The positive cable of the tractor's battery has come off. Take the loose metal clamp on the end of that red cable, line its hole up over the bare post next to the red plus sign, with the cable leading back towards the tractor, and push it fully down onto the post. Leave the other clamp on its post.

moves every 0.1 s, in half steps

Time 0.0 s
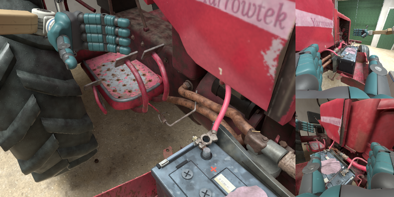C540 R553573251521507597597487480157t500404681i543593684m514593684r486593684l457593684e462550158 L461574392577507436437492423156t500597680i543407683m514407683r486407683l457407683e379531368

R497496500 L496494495t500499500i500501500m500501500r500501500l500501500
L504498491499498504500t500494500i500506500m500506500r500506500l500506500
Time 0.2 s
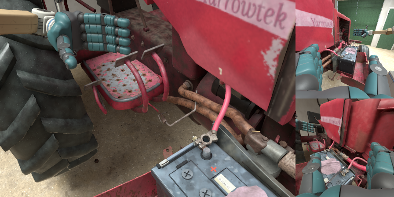C540 R553573251521507597597487480157t500404681i543593684m514593684r486593684l457593684e462550158 L461574392577507436437492423156t500596680i543407684m514407684r486407684l457407684e379531368

L519504484498494513500t500488500i500512500m500512500r500512500l500512500
L533512474495488521500t500488500i500512500m500512500r500512500l500512500
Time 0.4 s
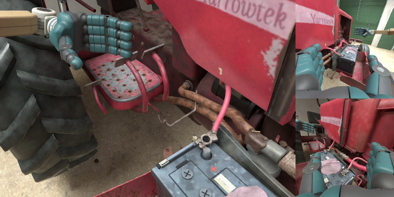C540 R553573251521507597597487480157t500404681i543593684m514593684r486593684l457593684e462550158 L464576391578512438439487422149t500589681i543415684m514415684r486415684l457415684e375534366

L544516470494484525500t500489500i500511500m500511500r500511500l500511500
L549518469492482529500t500490499i500511500m500511500r500511500l500511500
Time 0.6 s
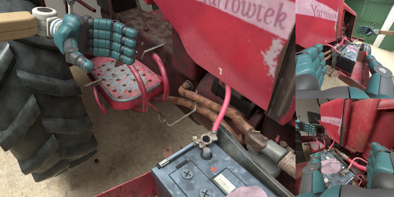C540 R553573251521507597597487480157t500404681i543593684m514593684r486593684l457593684e462550158 L469578387580518442446479419136t500583681i543421684m514421684r486421684l457421684e370539363

L552518468492480529500t500490500i500511500m500511500r500511500l500511500
L552520468492478529500t500490500i500511500m500511500r500511500l500511500
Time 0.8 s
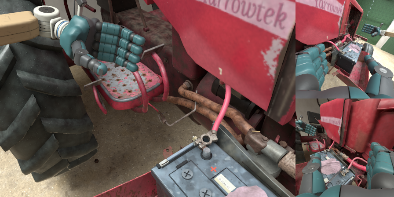C540 R553573251521507597597487480157t500404681i543593684m514593684r486593684l457593684e462550158 L475581384581525447454471416124t500578681i543428684m514428684r486428684l457428684e368542360

L552520468492478529500t500490500i500511500m500511500r500511500l500511500
L552518468492478526500t500490500i500511500m500511500r500511500l500511500
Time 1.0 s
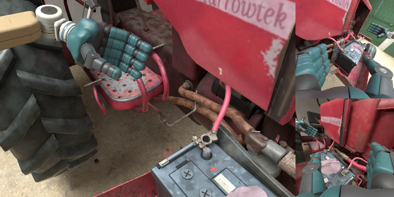C540 R553573251521507597597487480157t500404681i543593684m514593684r486593684l457593684e462550158 L481583381582532453465464414113t500573681i543434684m514434684r486434684l457434684e367545356

L554518469492476526500t500490500i500511500m500511500r500511500l500511500
L551520470492476526500t500490500i500511500m500511500r500511500l500511500
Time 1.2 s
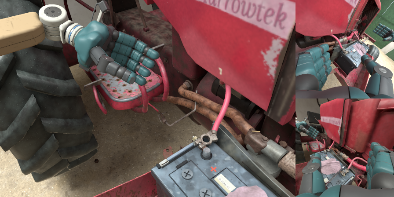C540 R553573251521507597597487480157t500404681i543593684m514593684r486593684l457593684e462550158 L487586378582539459476458412101t500568681i543441684m514441684r486441684l457441684e368548353

L551518470493476524500t500490500i500511500m500511500r500511500l500511500
L554520469493474524500t500490500i500509500m500509500r500509500l500509500
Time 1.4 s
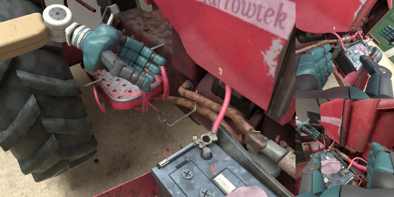C540 R553573251521507597597487480157t500404681i543593684m514593684r486593684l457593684e462550158 L492588374582545465488454412090t500563681i543447684m514447684r486447684l457447684e371551349

L554520469494472523500t500490500i500505500m500505500r500505500l500505500
L552520471492472521500t500490500i500503500m500503500r500503500l500503500
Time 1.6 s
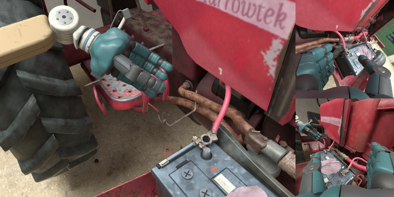C540 R553573251521507597597487480157t500404681i543593684m514593684r486593684l457593684e462550158 L499591371581552472501451413082t500558681i543450684m514450684r486450684l457450684e375553345

L551518470492472521500t500491499i500505499m500505499r500505499l500505499
L551518470493472520500t500499500i500502500m500502500r500502500l500502500
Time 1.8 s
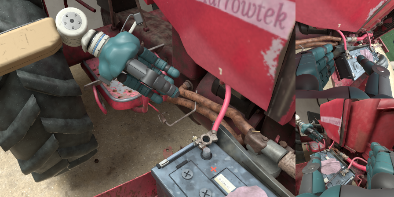C540 R553573251521507597597487480157t500404681i543593684m514593684r486593684l457593684e462550158 L504593368579557478514449415075t500553681i543452683m514452683r486452683l457452683e380555340

L551520470493470520500t500497500
L552520471493470520500t500498500i500499500m500499500r500499500l500499500
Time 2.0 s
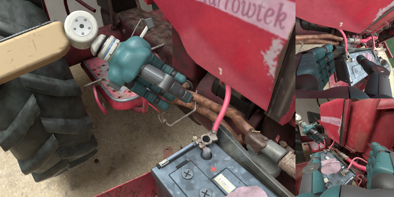C540 R553573251521507597597487480157t500404681i543593684m514593684r486593684l457593684e462550158 L510596365577562485527448419075t500553681i543452684m514452684r486452684l457452684e385556335

L554520469495470518500
L546516473495472514500
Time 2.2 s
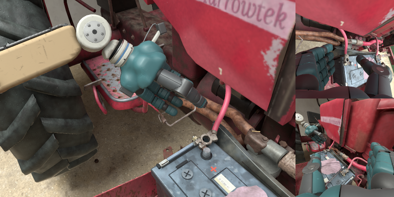C540 R553573251521507597597487480157t500404681i543593684m514593684r486593684l457593684e462550158 L516599362574567492538448424074t500552681i543452684m514452684r486452684l457452684e392555330

L531514480496478512500
L518506488497486508500
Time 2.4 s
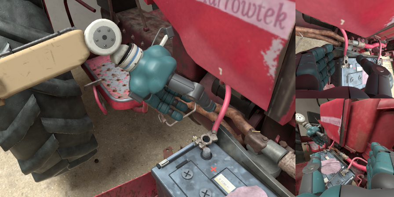C540 R553573251521507597597487480157t500404681i543593684m514593684r486593684l457593684e462550158 L520600360572570496546449427074t500552681i543452683m514452683r486452683l457452683e396555327

L505500496
hold
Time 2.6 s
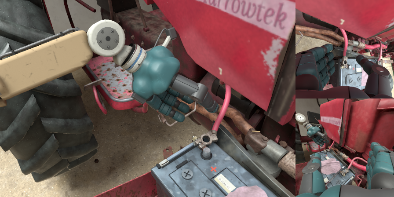C540 R553573251521507597597487480157t500404681i543593684m514593684r486593684l457593684e462550158 L520600360571570497547449428074t500552681i543452683m514452683r486452683l457452683e398554326

hold
hold
hold
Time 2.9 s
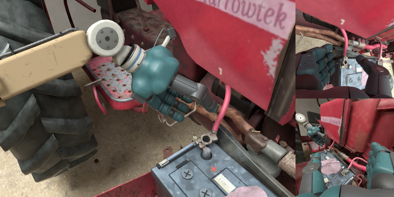C540 R553573251521507597597487480157t500404681i543593684m514593684r486593684l457593684e462550158 L520600360571570497547449428074t500552681i543452683m514452683r486452683l457452683e398554326

hold
L494494501
hold
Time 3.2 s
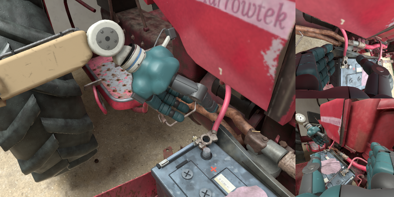C540 R553573251521507597597487480157t500404681i543593684m514593684r486593684l457593684e462550158 L520600360571570497547449428074t500552681i543452683m514452683r486452683l457452683e398555326

hold
hold
hold
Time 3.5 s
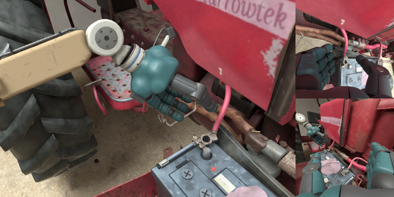C540 R553573251521507597597487480157t500404681i543593684m514593684r486593684l457593684e462550158 L520600360571570497547449428074t500552681i543452683m514452683r486452683l457452683e397555326

hold
Re507504505 Le508502503
hold
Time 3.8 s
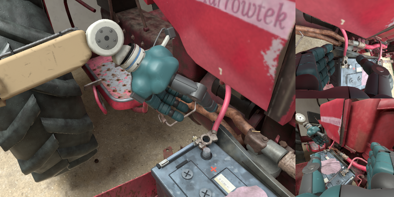C540 R553573251521507597597487480157t500404681i543593684m514593684r486593684l457593684e462550158 L520600360571570497547449428074t500552681i543452683m514452683r486452683l457452683e397555326

Re507512500 L496496499e508510503
Re510514497 Le509514504
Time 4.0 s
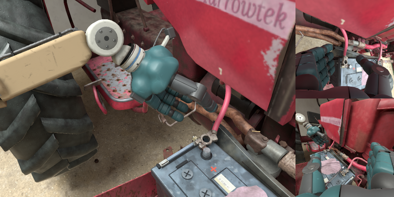C540 R553574251521507597597487480157t500404681i543593684m514593684r486593684l457593684e462552157 L520600360571570497547449428074t500552681i543452683m514452683r486452683l457452683e397558326

R496496499e508518496 Le508520506
Re509518494 Le510520507
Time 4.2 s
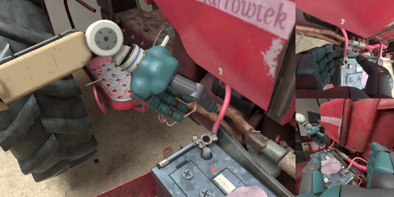C540 R553573251521507597597487480157t500404681i543593684m514593684r486593684l457593684e462553156 L520600360571570497547449428074t500552681i543452683m514452683r486452683l457452683e397559326

Re509520494 Le510522507
Re510522492 Le511524508
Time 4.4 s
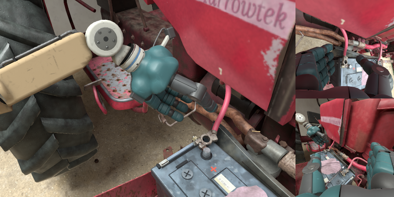C540 R553573251521507597597487480157t500404681i543593684m514593684r486593684l457593684e462555154 L520600360571570497547449428074t500552681i543452683m514452683r486452683l457452683e398562327

R497494500e510524492 L497494500e511528508
Re511526491 Le511530508
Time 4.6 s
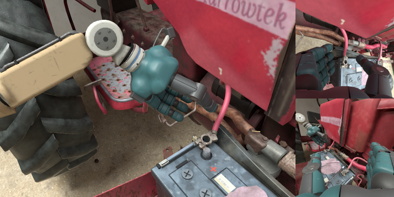C540 R553573251521507597597487480157t500404681i543593684m514593684r486593684l457593684e463558153 L520600360571570497547449428074t500552681i543452683m514452683r486452683l457452683e398565327

Re511526491 Le513530509
Re512526489 Le513530509
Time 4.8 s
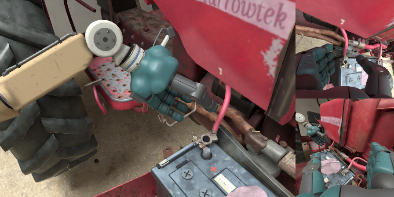C540 R553573251521507597597487480157t500404681i543593684m514593684r486593684l457593684e463560151 L520600360571570497547449428074t500552681i543452683m514452683r486452683l457452683e398569328

Re513526492 Le514530512
Re514526490 Le514530512
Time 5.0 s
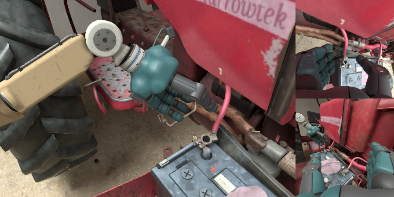C540 R553573251521507597597487480157t500404681i543593684m514593684r486593684l457593684e464563149 L520600360571570497547449428074t500552681i543452683m514452683r486452683l457452683e399573329

Re514526490 Le514530512
Re514526490 Le514530512
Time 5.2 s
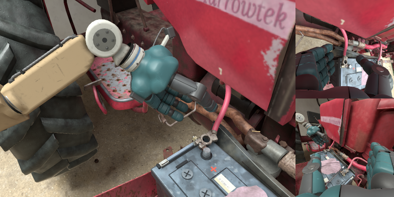C540 R553573251521507597597487480157t500404681i543593684m514593684r486593684l457593684e465565147 L520600360571570497547449428074t500552681i543452683m514452683r486452683l457452683e399577330

Re516524492 Le515530513
Re516524492 Le516530512
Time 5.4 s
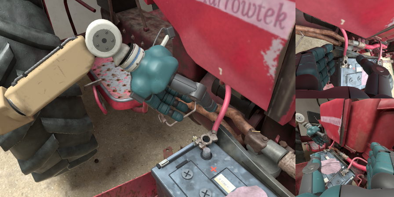C540 R553573251521507597597487480157t500404681i543593684m514593684r486593684l457593684e466567145 L520600360571570497547449428074t500552681i543452683m514452683r486452683l457452683e400580331

Re516524492 Le516528512
R497496500e516522492 Le515528513
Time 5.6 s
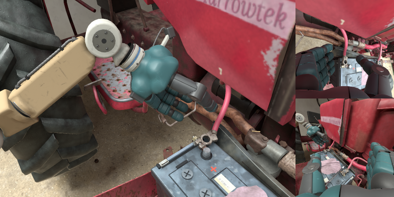C540 R553573251521507597597487480157t500404681i543593684m514593684r486593684l457593684e467569143 L520600360571570497547449428074t500552681i543452683m514452683r486452683l457452683e401584332

Re516522492 Le517528514
Re517522493 Le517528514
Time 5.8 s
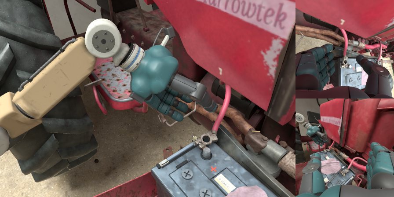C540 R553573251521507597597487480157t500404681i543593684m514593684r486593684l457593684e469571141 L520600360571570497547449428074t500552681i543452683m514452683r486452683l457452683e402587334

R497496500e517520493 Le517526514
Re517520493 Le518526513
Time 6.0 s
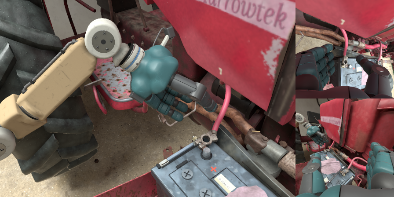C540 R553573251521507597597487480157t500404681i543593684m514593684r486593684l457593684e470573139 L520600360571570497547449428074t500552681i543452683m514452683r486452683l457452683e403591335

Re517518493 Le520526514
Re516518494 L497498500e517524514
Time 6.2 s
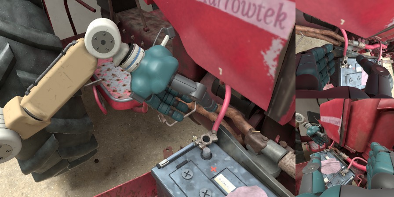C540 R553573251521507597597487480157t500404681i543593684m514593684r486593684l457593684e471574137 L520600360571570497547449428074t500552681i543452683m514452683r486452683l457452683e405594337

Re514516498 Le516518512
R496498499e512514501 L497498500e514514508
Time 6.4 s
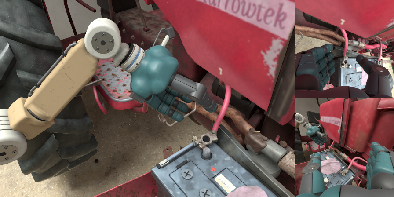C540 R553573251521507597597487480157t500404681i543593684m514593684r486593684l457593684e473574136 L520600360571570497547449428074t500552681i543452683m514452683r486452683l457452683e406596338

R494498501e510514502 Le511510505
Re509512504
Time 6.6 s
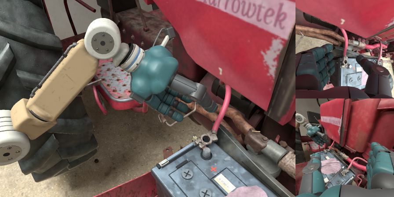C540 R553573251521507597597487480157t500404681i543593684m514593684r486593684l457593684e473575135 L520600360571570497547449428074t500552681i543452683m514452683r486452683l457452683e406598339

hold
hold
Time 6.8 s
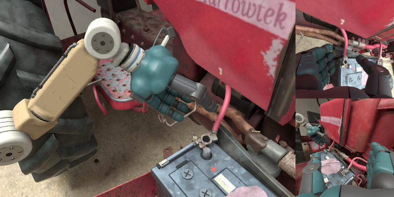C540 R553573251521507597597487480157t500404681i543593684m514593684r486593684l457593684e474575135 L520600360571570497547449428074t500552681i543452683m514452683r486452683l457452683e407598340

Re504510508 Le507500500
hold
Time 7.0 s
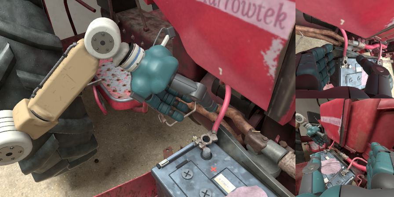C540 R553573251521507597597487480157t500404681i543593684m514593684r486593684l457593684e474575135 L520600360571570497547449428074t500552681i543452683m514452683r486452683l457452683e407599340

hold
hold
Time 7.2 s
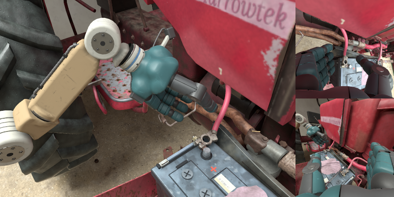C540 R553573251521507597597487480157t500404681i543593684m514593684r486593684l457593684e474575134 L520600360571570497547449428074t500552681i543452683m514452683r486452683l457452683e407599340

hold
L506502499503500507500t500497500i500503500m500503500r500503500l500503500
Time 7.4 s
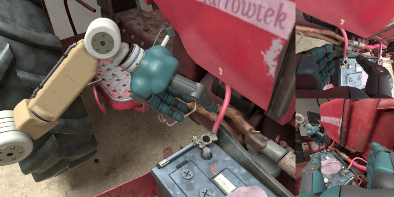C540 R553573251521507597597487480157t500404681i543593684m514593684r486593684l457593684e474575134 L520600360571570497547449428074t500552681i543452683m514452683r486452683l457452683e407599340

L515508496505500513500t500491500i500509500m500509500r500509500l500509500
L526510491506500519500t500488500i500512500m500512500r500512500l500512500
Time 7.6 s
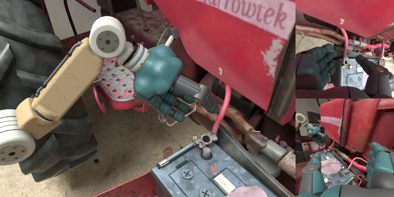C540 R553573251521507597597487480157t500404681i543593684m514593684r486593684l457593684e474575134 L522601359568573498549452427069t500550681i543454684m514454684r486454684l457454684e411597339

L530514489508500523500t500488500i500512500m500512500r500512500l500512500
L533514491509502526500t500488500i500512500m500512500r500512500l500512500
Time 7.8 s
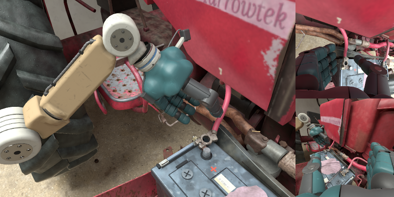C540 R553573251521507597597487480157t500404681i543593684m514593684r486593684l457593684e474575134 L525603358561579500553459426055t500543681i543462684m514462684r486462684l457462684e417593337

R496496499 L532520493509502526500t500496499i500502500m500502500r500502500l500502500
L531526495508500523500t500483496i500506499m500506499r500506499l500506499
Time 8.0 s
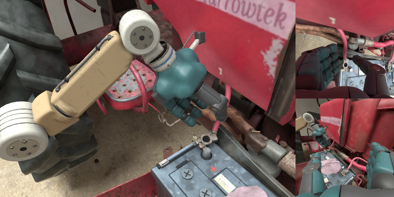C540 R553573251521507597597487480157t500404681i543593684m514593684r486593684l457593684e474575134 L529606358553585502556466424045t500538681i543468684m514468684r486468684l457468684e423588335

L524532497508500520500t500496500i500503500m500503500r500503500l500503500
L517528500506500516500t500492498i500504499m500504499r500504499l500504499
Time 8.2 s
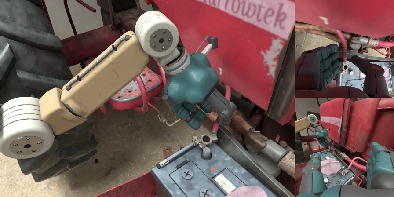C540 R553573251521507597597487480157t500404681i543593684m514593684r486593684l457593684e474575134 L532610357545589504558475423037t500532679i543470683m514470683r486470683l457470683e430582333

L509522501505500511500t500481494i500510498m500510498r500510498l500510498
Lt500497500i500501500m500501500r500501500l500501500
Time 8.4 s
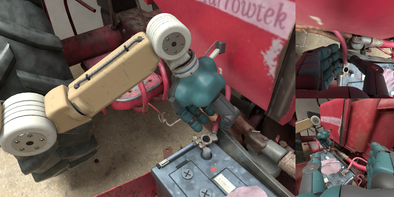C540 R553573251521507597597487480157t500404681i543593684m514593684r486593684l457593684e474575134 L533612357542591505559477423031t500529679i543472683m514472683r486472683l457472683e431581332

L497500500t500488497i500505499m500505499r500505499l500505499
Lt500509503i500496501m500496501r500496501l500496501
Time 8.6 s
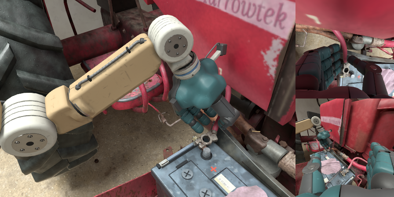C540 R553573251521507597597487480157t500404681i543593684m514593684r486593684l457593684e474575134 L534613357542591506559478422024t500524678i543474682m514474682r486474682l457474682e431581332

hold
L498498499t500503503i500500501m500500501r500500501l500500501
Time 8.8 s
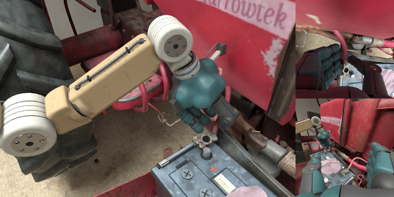C540 R553573251521507597597487480157t500404681i543593684m514593684r486593684l457593684e474575134 L534613357542591506559478422028t500527679i543473683m514473683r486473683l457473683e431581332

L501502498t500499502i500503501m500503501r500503501l500503501
L506506499t500497501
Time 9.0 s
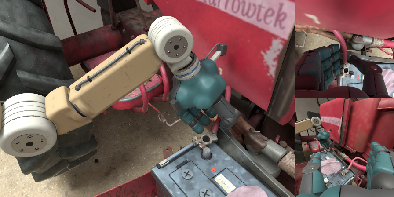C540 R553573251521507597597487480157t500404681i543593684m514593684r486593684l457593684e474575134 L534613357542591506559478423029t500528680i543473683m514473683r486473683l457473683e431581332

L503504500t500496500i500504500m500504500r500504500l500504500
Lt500495500i500505500m500505500r500505500l500505500
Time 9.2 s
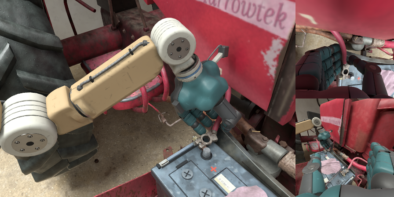C540 R553573251521507597597487480157t500404681i543593684m514593684r486593684l457593684e474575134 L535614357542591506559478423025t500526680i543475684m514475684r486475684l457475684e431581332

Lt500495500i500505500m500505500r500505500l500505500
Lt500495500i500505500m500505500r500505500l500505500
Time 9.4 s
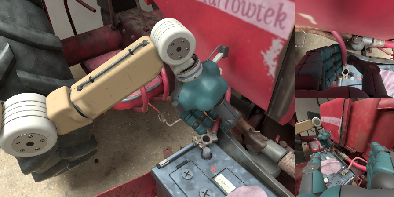C540 R553573251521507597597487480157t500404681i543593684m514593684r486593684l457593684e474575134 L535614357542591506559478423019t500524680i543479684m514479684r486479684l457479684e431581331

Lt500495500i500505500m500505500r500505500l500505500
Lt500495500i500505500m500505500r500505500l500505500
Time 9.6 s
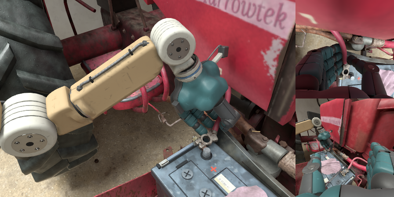C540 R553573251521507597597487480157t500404681i543593684m514593684r486593684l457593684e474575134 L535614357542591506559478423015t500521680i543481684m514481684r486481684l457481684e431581331

Lt500495500i500505500m500505500r500505500l500499500
Lt500495500i500505500m500505500r500505500
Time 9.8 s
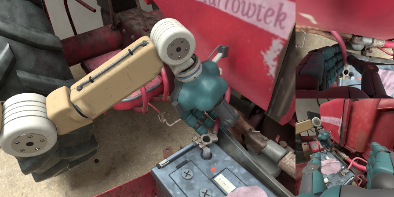C540 R553573251521507597597487480157t500404681i543593684m514593684r486593684l457593684e474575134 L535614357542591506559478422012t500520681i543483684m514483684r486483684l457483684e431581332

Lt500499500i500506500m500506500r500506500l500498500
hold
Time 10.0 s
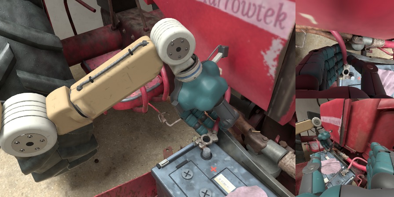C540 R553573251521507597597487480157t500404681i543593684m514593684r486593684l457593684e474575134 L535614357542591506559478422011t500520681i543483684m514483684r486483684l457483684e431581332

Li500507499m500507499r500502499l500498499
L497498500i500508499m500508499
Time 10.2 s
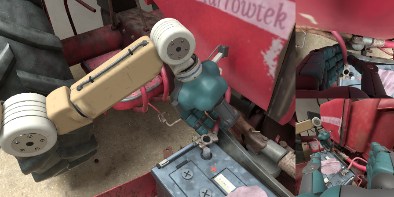C540 R553573251521507597597487480157t500404681i543593684m514593684r486593684l457593684e474575134 L535614357542591506559478422011t500521681i543484685m514484685r486484685l457484685e431581332

hold
hold
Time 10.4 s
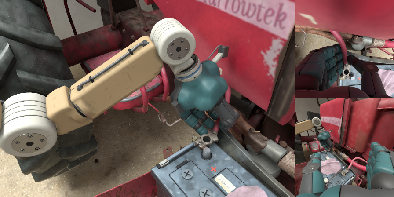C540 R553573251521507597597487480157t500404681i543593684m514593684r486593684l457593684e474575134 L535614357542591506559478422011t500521681i543484685m514484685r486484685l457484685e431581332

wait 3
Li500503499m500503499r500503499l500500499
Lt500485494i500508497m500508497r500508497l500508497
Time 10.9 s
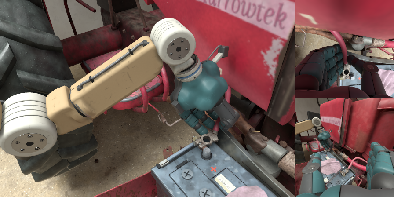C540 R553573251521507597597487480157t500404681i543593684m514593684r486593684l457593684e474575134 L535614357542591506559478422011t500521681i543484685m514484685r486484685l457484685e431581332

Lt500472486i500514494m500514494r500514494l500514494
Lt500462478i500519492m500519492r500519492l500519492
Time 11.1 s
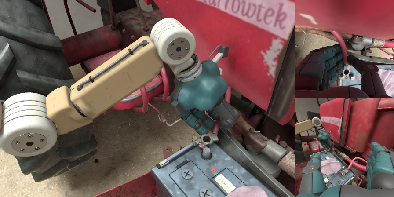C540 R553573251521507597597487480157t500404681i543593684m514593684r486593684l457593684e474575134 L535614357542591506559478422010t500520681i543485684m514485684r486485684l457485684e431581332

hold
hold
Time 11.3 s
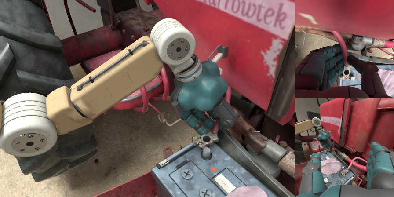C540 R553573251521507597597487480157t500404681i543593684m514593684r486593684l457593684e474575134 L535614357542591506559478422009t500520680i543485684m514485684r486485684l457485684e431581332

L496486499498492503500
L494476501495486507500
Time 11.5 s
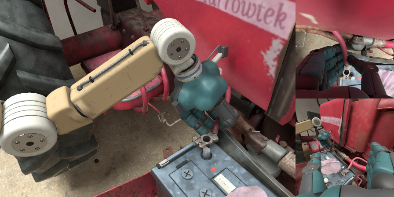C540 R553573251521507597597487480157t500404681i543593684m514593684r486593684l457593684e474575134 L535614357541591506561478424009t500520680i543485684m514485684r486485684l457485684e432580332

L493468500496484509500
L491468496495480511500
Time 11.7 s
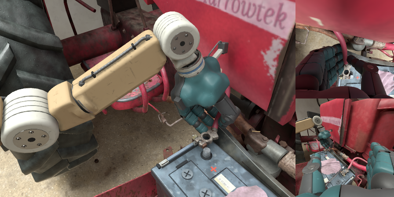C540 R553573251521507597597487480157t500404681i543593684m514593684r486593684l457593684e474575134 L534611358538592507565479427009t500520680i543485684m514485684r486485684l457485684e433578332

L488478486494478513500
L485492480494476515500
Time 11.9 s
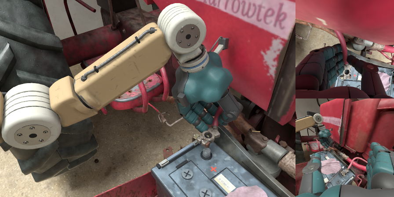C540 R553573251521507597597487480157t500404681i543593684m514593684r486593684l457593684e474575134 L533609356533594508572481433008t500520680i543486684m514486684r486486684l457486684e436575331

L484498474494478515500
L484498471495480514500
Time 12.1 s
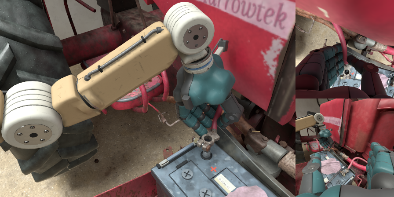C540 R553574251521507597597487480157t500404681i543593684m514593684r486593684l457593684e474575134 L532609354527596509578484440008t500520680i543486684m514486684r486486684l457486684e438573329

L485500477496484512500
L488498482497488508500
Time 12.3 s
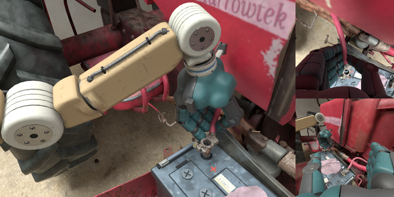C540 R553573251521507597597487480157t500404681i543593684m514593684r486593684l457593684e474575134 L531610352522597509583487446008t500520680i543486684m514486684r486486684l457486684e439571328

L492496487498494503500
hold
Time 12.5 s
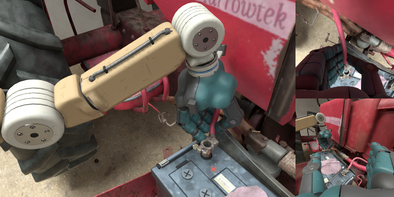C540 R553573252521507597597487480157t500404681i543593684m514593684r486593684l457593684e474575134 L530610351520598509585488448008t500520680i543486684m514486684r486486684l457486684e439571328

hold
L498496496
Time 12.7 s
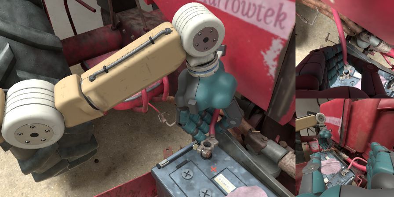C540 R553573251521507597597487480157t500404681i543593684m514593684r486593684l457593684e474575134 L530610351520598509585488448008t500520680i543486684m514486684r486486684l457486684e439571328

L500500500
L500502500
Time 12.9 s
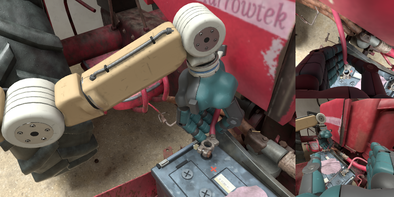C540 R553573251521507597597487480157t500404681i543593684m514593684r486593684l457593684e474575134 L531611351519598509585488448008t500520680i543486684m514486684r486486684l457486684e440570328

L497504498
L495504497
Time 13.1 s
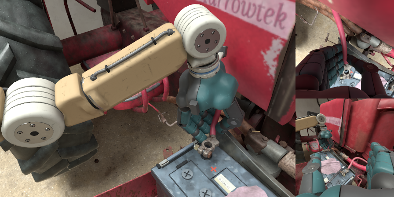C540 R553573251521507597597487480157t500404681i543593684m514593684r486593684l457593684e474575134 L531611351519598509585488448008t500520680i543486684m514486684r486486684l457486684e440570328

L495506497
L495504494
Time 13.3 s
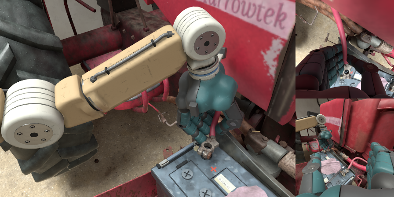C540 R553573251521507597597487480157t500404681i543593684m514593684r486593684l457593684e474575134 L531612351520598509585488448008t500520680i543486684m514486684r486486684l457486684e439570328

L491504491501502498500
L492506494503502495500
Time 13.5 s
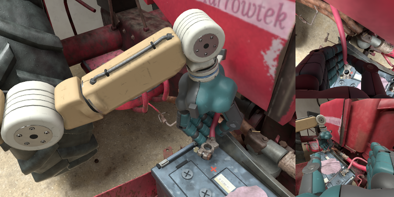C540 R553573251521507597597487480157t500404681i543593684m514593684r486593684l457593684e474575134 L530613351520598509585488448008t500520680i543486684m514486684r486486684l457486684e439572327

L493510495505500493500
L495506497502500494500
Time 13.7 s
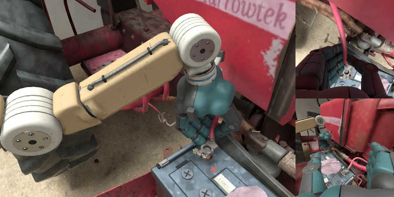C540 R553573251521507597597487480157t500404681i543593684m514593684r486593684l457593684e474575134 L530614351522597511584486448008t500520680i543486684m514486684r486486684l457486684e438575326

hold
L495496497501502498500
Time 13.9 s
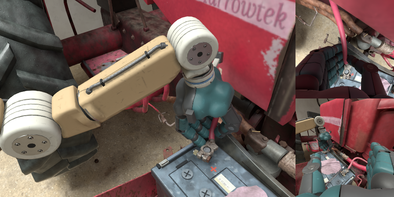C540 R553573251521507597597487480157t500404681i543593684m514593684r486593684l457593684e474575134 L530615351523597511584486448008t500520680i543486684m514486684r486486684l457486684e437576326

hold
hold
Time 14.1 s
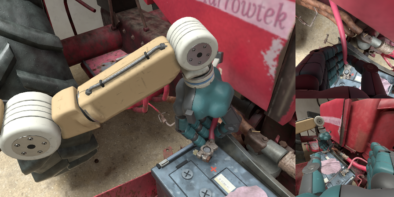C540 R553573251521507597597487480157t500404681i543593684m514593684r486593684l457593684e474575134 L530615351524596512584486448008t500520680i543486684m514486684r486486684l457486684e437576326

hold
L497496498t500464480i500517493l500517493
Lt500472486i500511495m500511495r500511495l500511495
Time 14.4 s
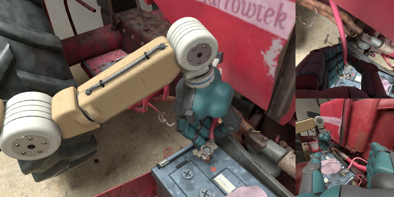C540 R553573251521507597597487480157t500404681i543593684m514593684r486593684l457593684e474575134 L530615351524596512584486448008t500520680i543486684m514486684r486486684l457486684e437576326

L497494498t500491495i500500498m500500498r500500498l500500498
L497492498t500504500i500493500m500493500r500493500l500493500
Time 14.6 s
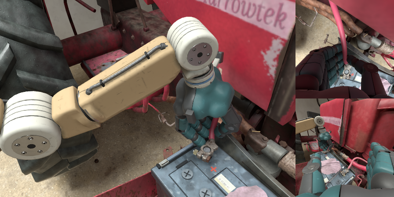C540 R553573251521507597597487480157t500404681i543593684m514593684r486593684l457593684e474575134 L530615351524596512584486448009t500520680i543485684m514485684r486485684l457485684e437576326

L497480498498494503500t500507500i500493500m500492500r500492500l500492500
L497468498494486505500t500508500m500493500r500493500
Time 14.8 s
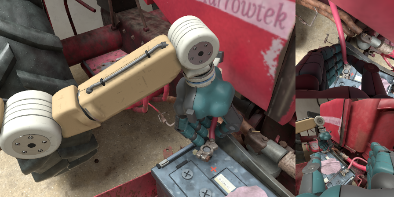C540 R553573251521507597597487480157t500404681i543593684m514593684r486593684l457593684e474575134 L530614351522597511585486449016t500522680i543480684m514480684r486480684l457480684e438574326

L495462497493480507500i500497500r500497500l500497500
L491470491493474510500t500502500m500499500
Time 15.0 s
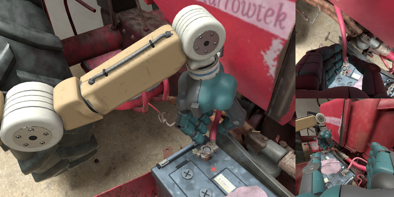C540 R553573251521507597597487480157t500404681i543593684m514593684r486593684l457593684e474575134 L530610350519598510589487456023t500526680i543477684m514477684r486477684l457477684e440570327

L488480482492472511500
L486490475491472513500
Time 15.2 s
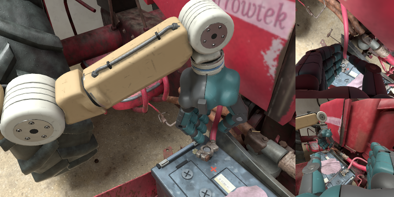C540 R553573251521507597597487480157t500404681i543593684m514593684r486593684l457593684e474575134 L530608348514599509594490466024t500527680i543477684m514477684r486477684l457477684e442566326

L484498474489472512500
L485498472490472510500
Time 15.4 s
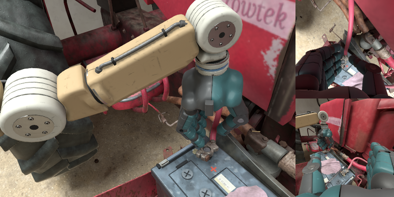C540 R553573251521507597597487480157t500404681i543593684m514593684r486593684l457593684e474575134 L528608345507600506598494480023t500526680i543477684m514477684r486477684l457477684e444562325

L484500474491472513500
L484498474492472511500
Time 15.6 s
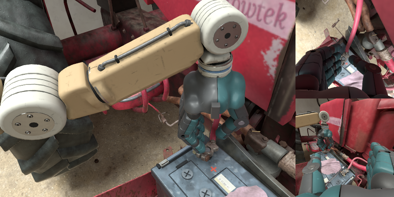C540 R553573251521507597597487480157t500404681i543593684m514593684r486593684l457593684e474575134 L527608343503600504599498487023t500526680i543477684m514477684r486477684l457477684e445560325

L485498480491478509500
L489498485494486505500
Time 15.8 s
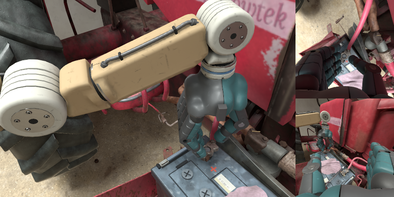C540 R553573251521507597597487480157t500404681i543593684m514593684r486593684l457593684e474575134 L526609340499600501600501497023t500526680i543477684m514477684r486477684l457477684e446558324

L492496494498492503500
hold
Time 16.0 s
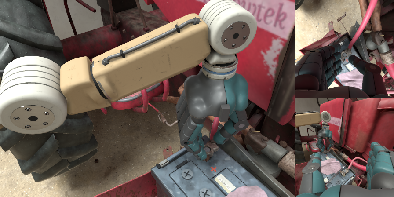C540 R553573251521507597597487480157t500404681i543593684m514593684r486593684l457593684e474575134 L526609340497600500600503500023t500526680i543477684m514477684r486477684l457477684e446557324

L494496498
hold
hold
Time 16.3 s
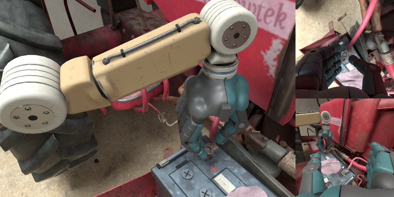C540 R553573251521507597597487480157t500404681i543593684m514593684r486593684l457593684e474575134 L526608339497600500600503500023t500526680i543477684m514477684r486477684l457477684e446557324

hold
L491496499
hold
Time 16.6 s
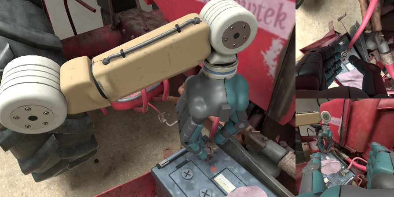C540 R553573251521507597597487480157t500404681i543593684m514593684r486593684l457593684e474575134 L526608339497600500600503500023t500526680i543477684m514477684r486477684l457477684e446557324

hold
hold
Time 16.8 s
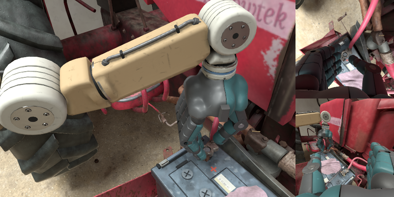C540 R553573251521507597597487480157t500404681i543593684m514593684r486593684l457593684e474575134 L525608339497600500600503500023t500526680i543477684m514477684r486477684l457477684e446557324

L494502501498502499500t500496500i500504500m500504500r500504500l500504500
L495508504t500492498i500504499m500504499r500504499l500504499
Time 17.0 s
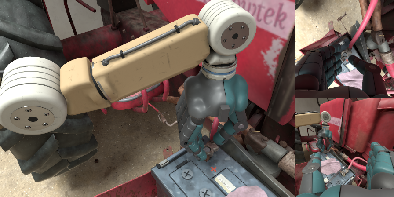C540 R553573251521507597597487480157t500404681i543593684m514593684r486593684l457593684e474575134 L525609339498600499600502499021t500525680i543479684m514479684r486479684l457479684e446557324

L494512505500502500500t500499500i500502500m500502500r500502500l500502500
L493510503t500495498i500503499m500503499r500503499l500503499
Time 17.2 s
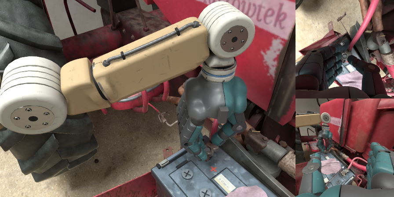C540 R553573251521507597597487480157t500404681i543593684m514593684r486593684l457593684e474575134 L525611340497600500600503499017t500522679i543480683m514480683r486480683l457480683e446557324

L493512500t500484494i500508498m500508498r500508498l500508498
L494514498t500498500i500501500m500501500r500501500l500501500
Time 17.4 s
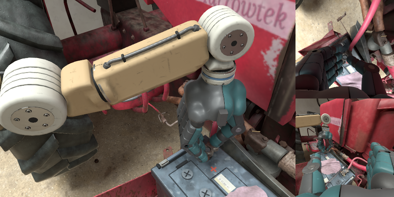C540 R553573251521507597597487480157t500404681i543593684m514593684r486593684l457593684e474575134 L526613340497600500600503499005t500515677i543484682m514484682r486484682l457484682e446558324

L492516497t500489497i500504499m500504499r500504499l500504499
L491518499t500507503i500497501m500497501r500497501l500497501
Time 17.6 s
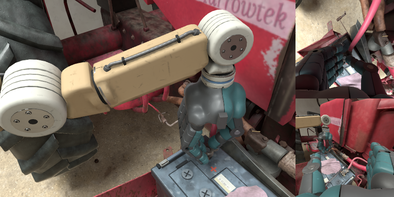C540 R553573251521507597597487480157t500404681i543593684m514593684r486593684l457593684e474575134 L525614340498600500600502499004t500515677i543484682m514484682r486484682l457484682e446559324

L490520498i500497501m500497501r500496501l500497501
L491520499r500495502
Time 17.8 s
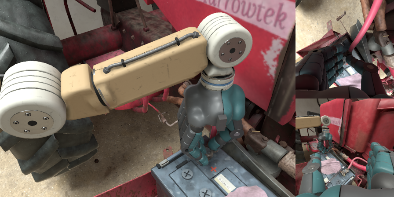C540 R553573251521507597597487480157t500404681i543593684m514593684r486593684l457593684e474575134 L525615340498600500600502499007t500517678i543484682m514484682r486484682l457484682e445559324

L488526499t500507503r500495502
L488530499t500508503r500494502
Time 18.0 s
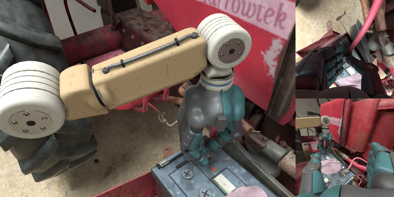C540 R553573251521507597597487480157t500404681i543593684m514593684r486593684l457593684e474576135 L525615340498600500600502499007t500517678i543484682m514484682r486484682l457484682e446559324

L488530499t500508503
Lt500509503r500492503
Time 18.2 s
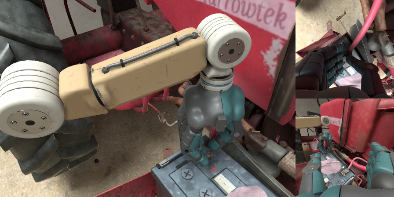C540 R553573251521507597597487480157t500404681i543593684m514593684r486593684l457593684e474576135 L525615340498600500600502499007t500517678i543484682m514484682r486484682l457484682e446559324

Lt500510504
Lt500511504r500491504
L488526499t500515504i500494502m500494502r500487504l500494502
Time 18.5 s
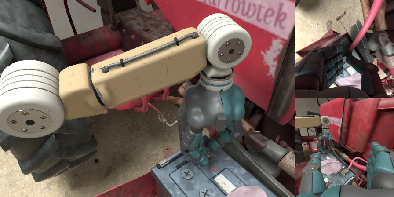C540 R553573251521507597597487480157t500404681i543593684m514593684r486593684l457593684e474576135 L525615340498600500600502499007t500518679i543484682m514484682r486484682l457484682e446559324

L490500500502502497500t500523504i500488502m500488502r500480504l500488502
L490468500504506491500t500531503i500483502m500483502r500473503l500483502
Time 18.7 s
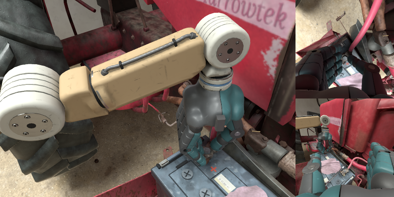C540 R553574251521507597597487480157t500404681i543593684m514593684r486593684l457593684e474576135 L525614340500600500600500498024t500527681i543477684m514477684r486477684l457477684e445561324

L486442510509512484500t500536500i500481500m500481500r500471501l500481500
L477430518512516476500t500521498i500482499m500482499r500473499l500482499
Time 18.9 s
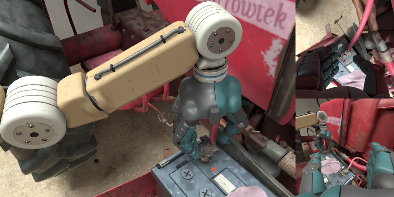C540 R553574251521507597597487480157t500404681i543593684m514593684r486593684l457593684e474576135 L524608341507600504600493493056t500546682i543464684m514464684r486464684l457464684e443566324

L468446529514518473500t500509498i500487499m500487499r500485499l500487499
L465466536515520472500t500501499r500493500
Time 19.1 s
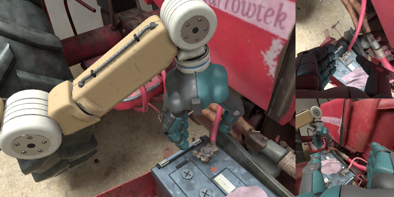C540 R553573251521507597597487480157t500404681i543593684m514593684r486593684l457593684e474575134 L521603344518598508597483485070t500551680i543455683m514455683r486455683l457455683e438574325

L465478539515520472500t500498500
L467482540517520473500
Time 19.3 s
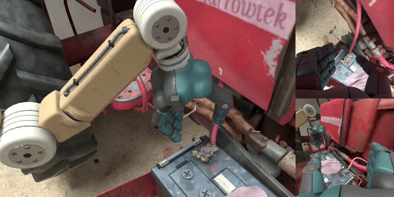C540 R553573251521507597597487480157t500404681i543593684m514593684r486593684l457593684e474575134 L518601348530595512594474477070t500550680i543455683m514455683r486455683l457455683e433582326

L467482540517520473500
L466480542515520472500
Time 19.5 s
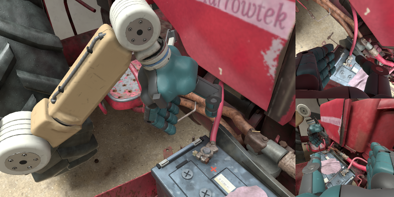C540 R553573251521507597597487480157t500404681i543593684m514593684r486593684l457593684e474575134 L515599353540590515588466468069t500549680i543455683m514455683r486455683l457455683e427589327

L466480542515520472500
L468482541515520472500
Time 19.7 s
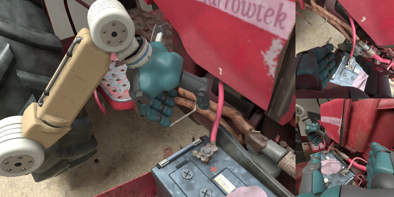C540 R553573251521507598597487480157t500404681i543593684m514593684r486593684l457593684e474575134 L512597357551584516581459459069t500549680i543455683m514455683r486455683l457455683e420594329

L468482541515520472500
L470482540515518472500
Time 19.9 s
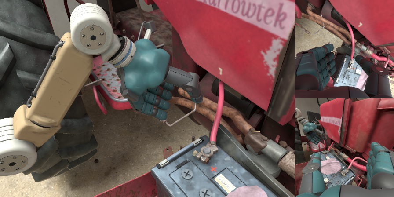C540 R553573251521507597597487480157t500404681i543593684m514593684r486593684l457593684e474575134 L509595362561578517573453451069t500549680i543455683m514455683r486455683l457455683e413599333

L474486533512514476500
L479490522509510484500
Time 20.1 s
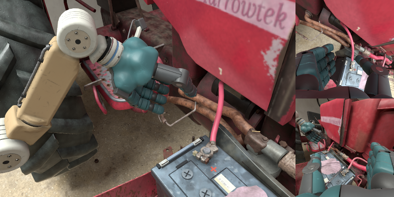C540 R553573251521507597597487480157t500404681i543593684m514593684r486593684l457593684e474575135 L507594365568572517567450445069t500549680i543455683m514455683r486455683l457455683e405602337

L489492512504506491500
hold
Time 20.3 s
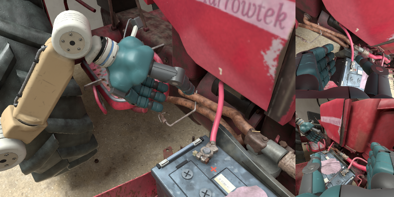C540 R553573251521507597597487480157t500404681i543593684m514593684r486593684l457593684e474576135 L506593366570569517564448444069t500549680i543455683m514455683r486455683l457455683e402603339

L497498500500500500500
hold
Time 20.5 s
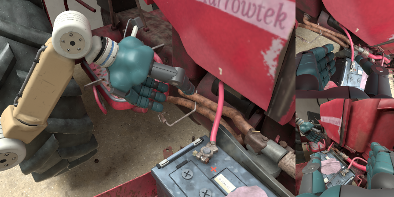C540 R553573251521507597597487480157t500404681i543593684m514593684r486593684l457593684e474576135 L506593366570570516565449444069t500549680i543455683m514455683r486455683l457455683e402603339

hold
hold
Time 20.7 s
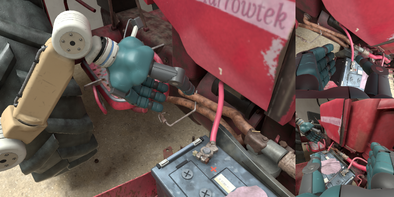C540 R553573251521507597597487480157t500404681i543593684m514593684r486593684l457593684e474576135 L506593366570570517565449444069t500549680i543455683m514455683r486455683l457455683e402603339

hold
hold
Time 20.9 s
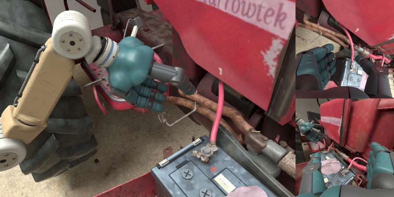C540 R553573251521507597597487480157t500404681i543593684m514593684r486593684l457593684e474576135 L506593366570570517565449444069t500549680i543455683m514455683r486455683l457455683e402603339

hold
hold
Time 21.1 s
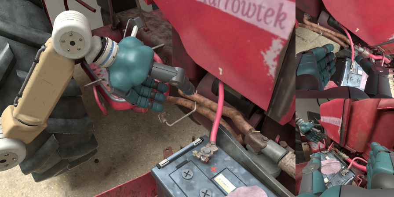C540 R553573251521507597597487480157t500404681i543593684m514593684r486593684l457593684e474576135 L506593366570570517565449444069t500549680i543455683m514455683r486455683l457455683e402603339

hold
hold
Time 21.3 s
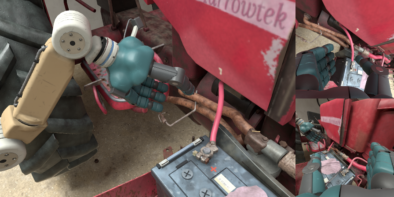C540 R553573251521507597597487480157t500404681i543593684m514593684r486593684l457593684e474576135 L506593366570570517565449444069t500549680i543455683m514455683r486455683l457455683e402603339

done
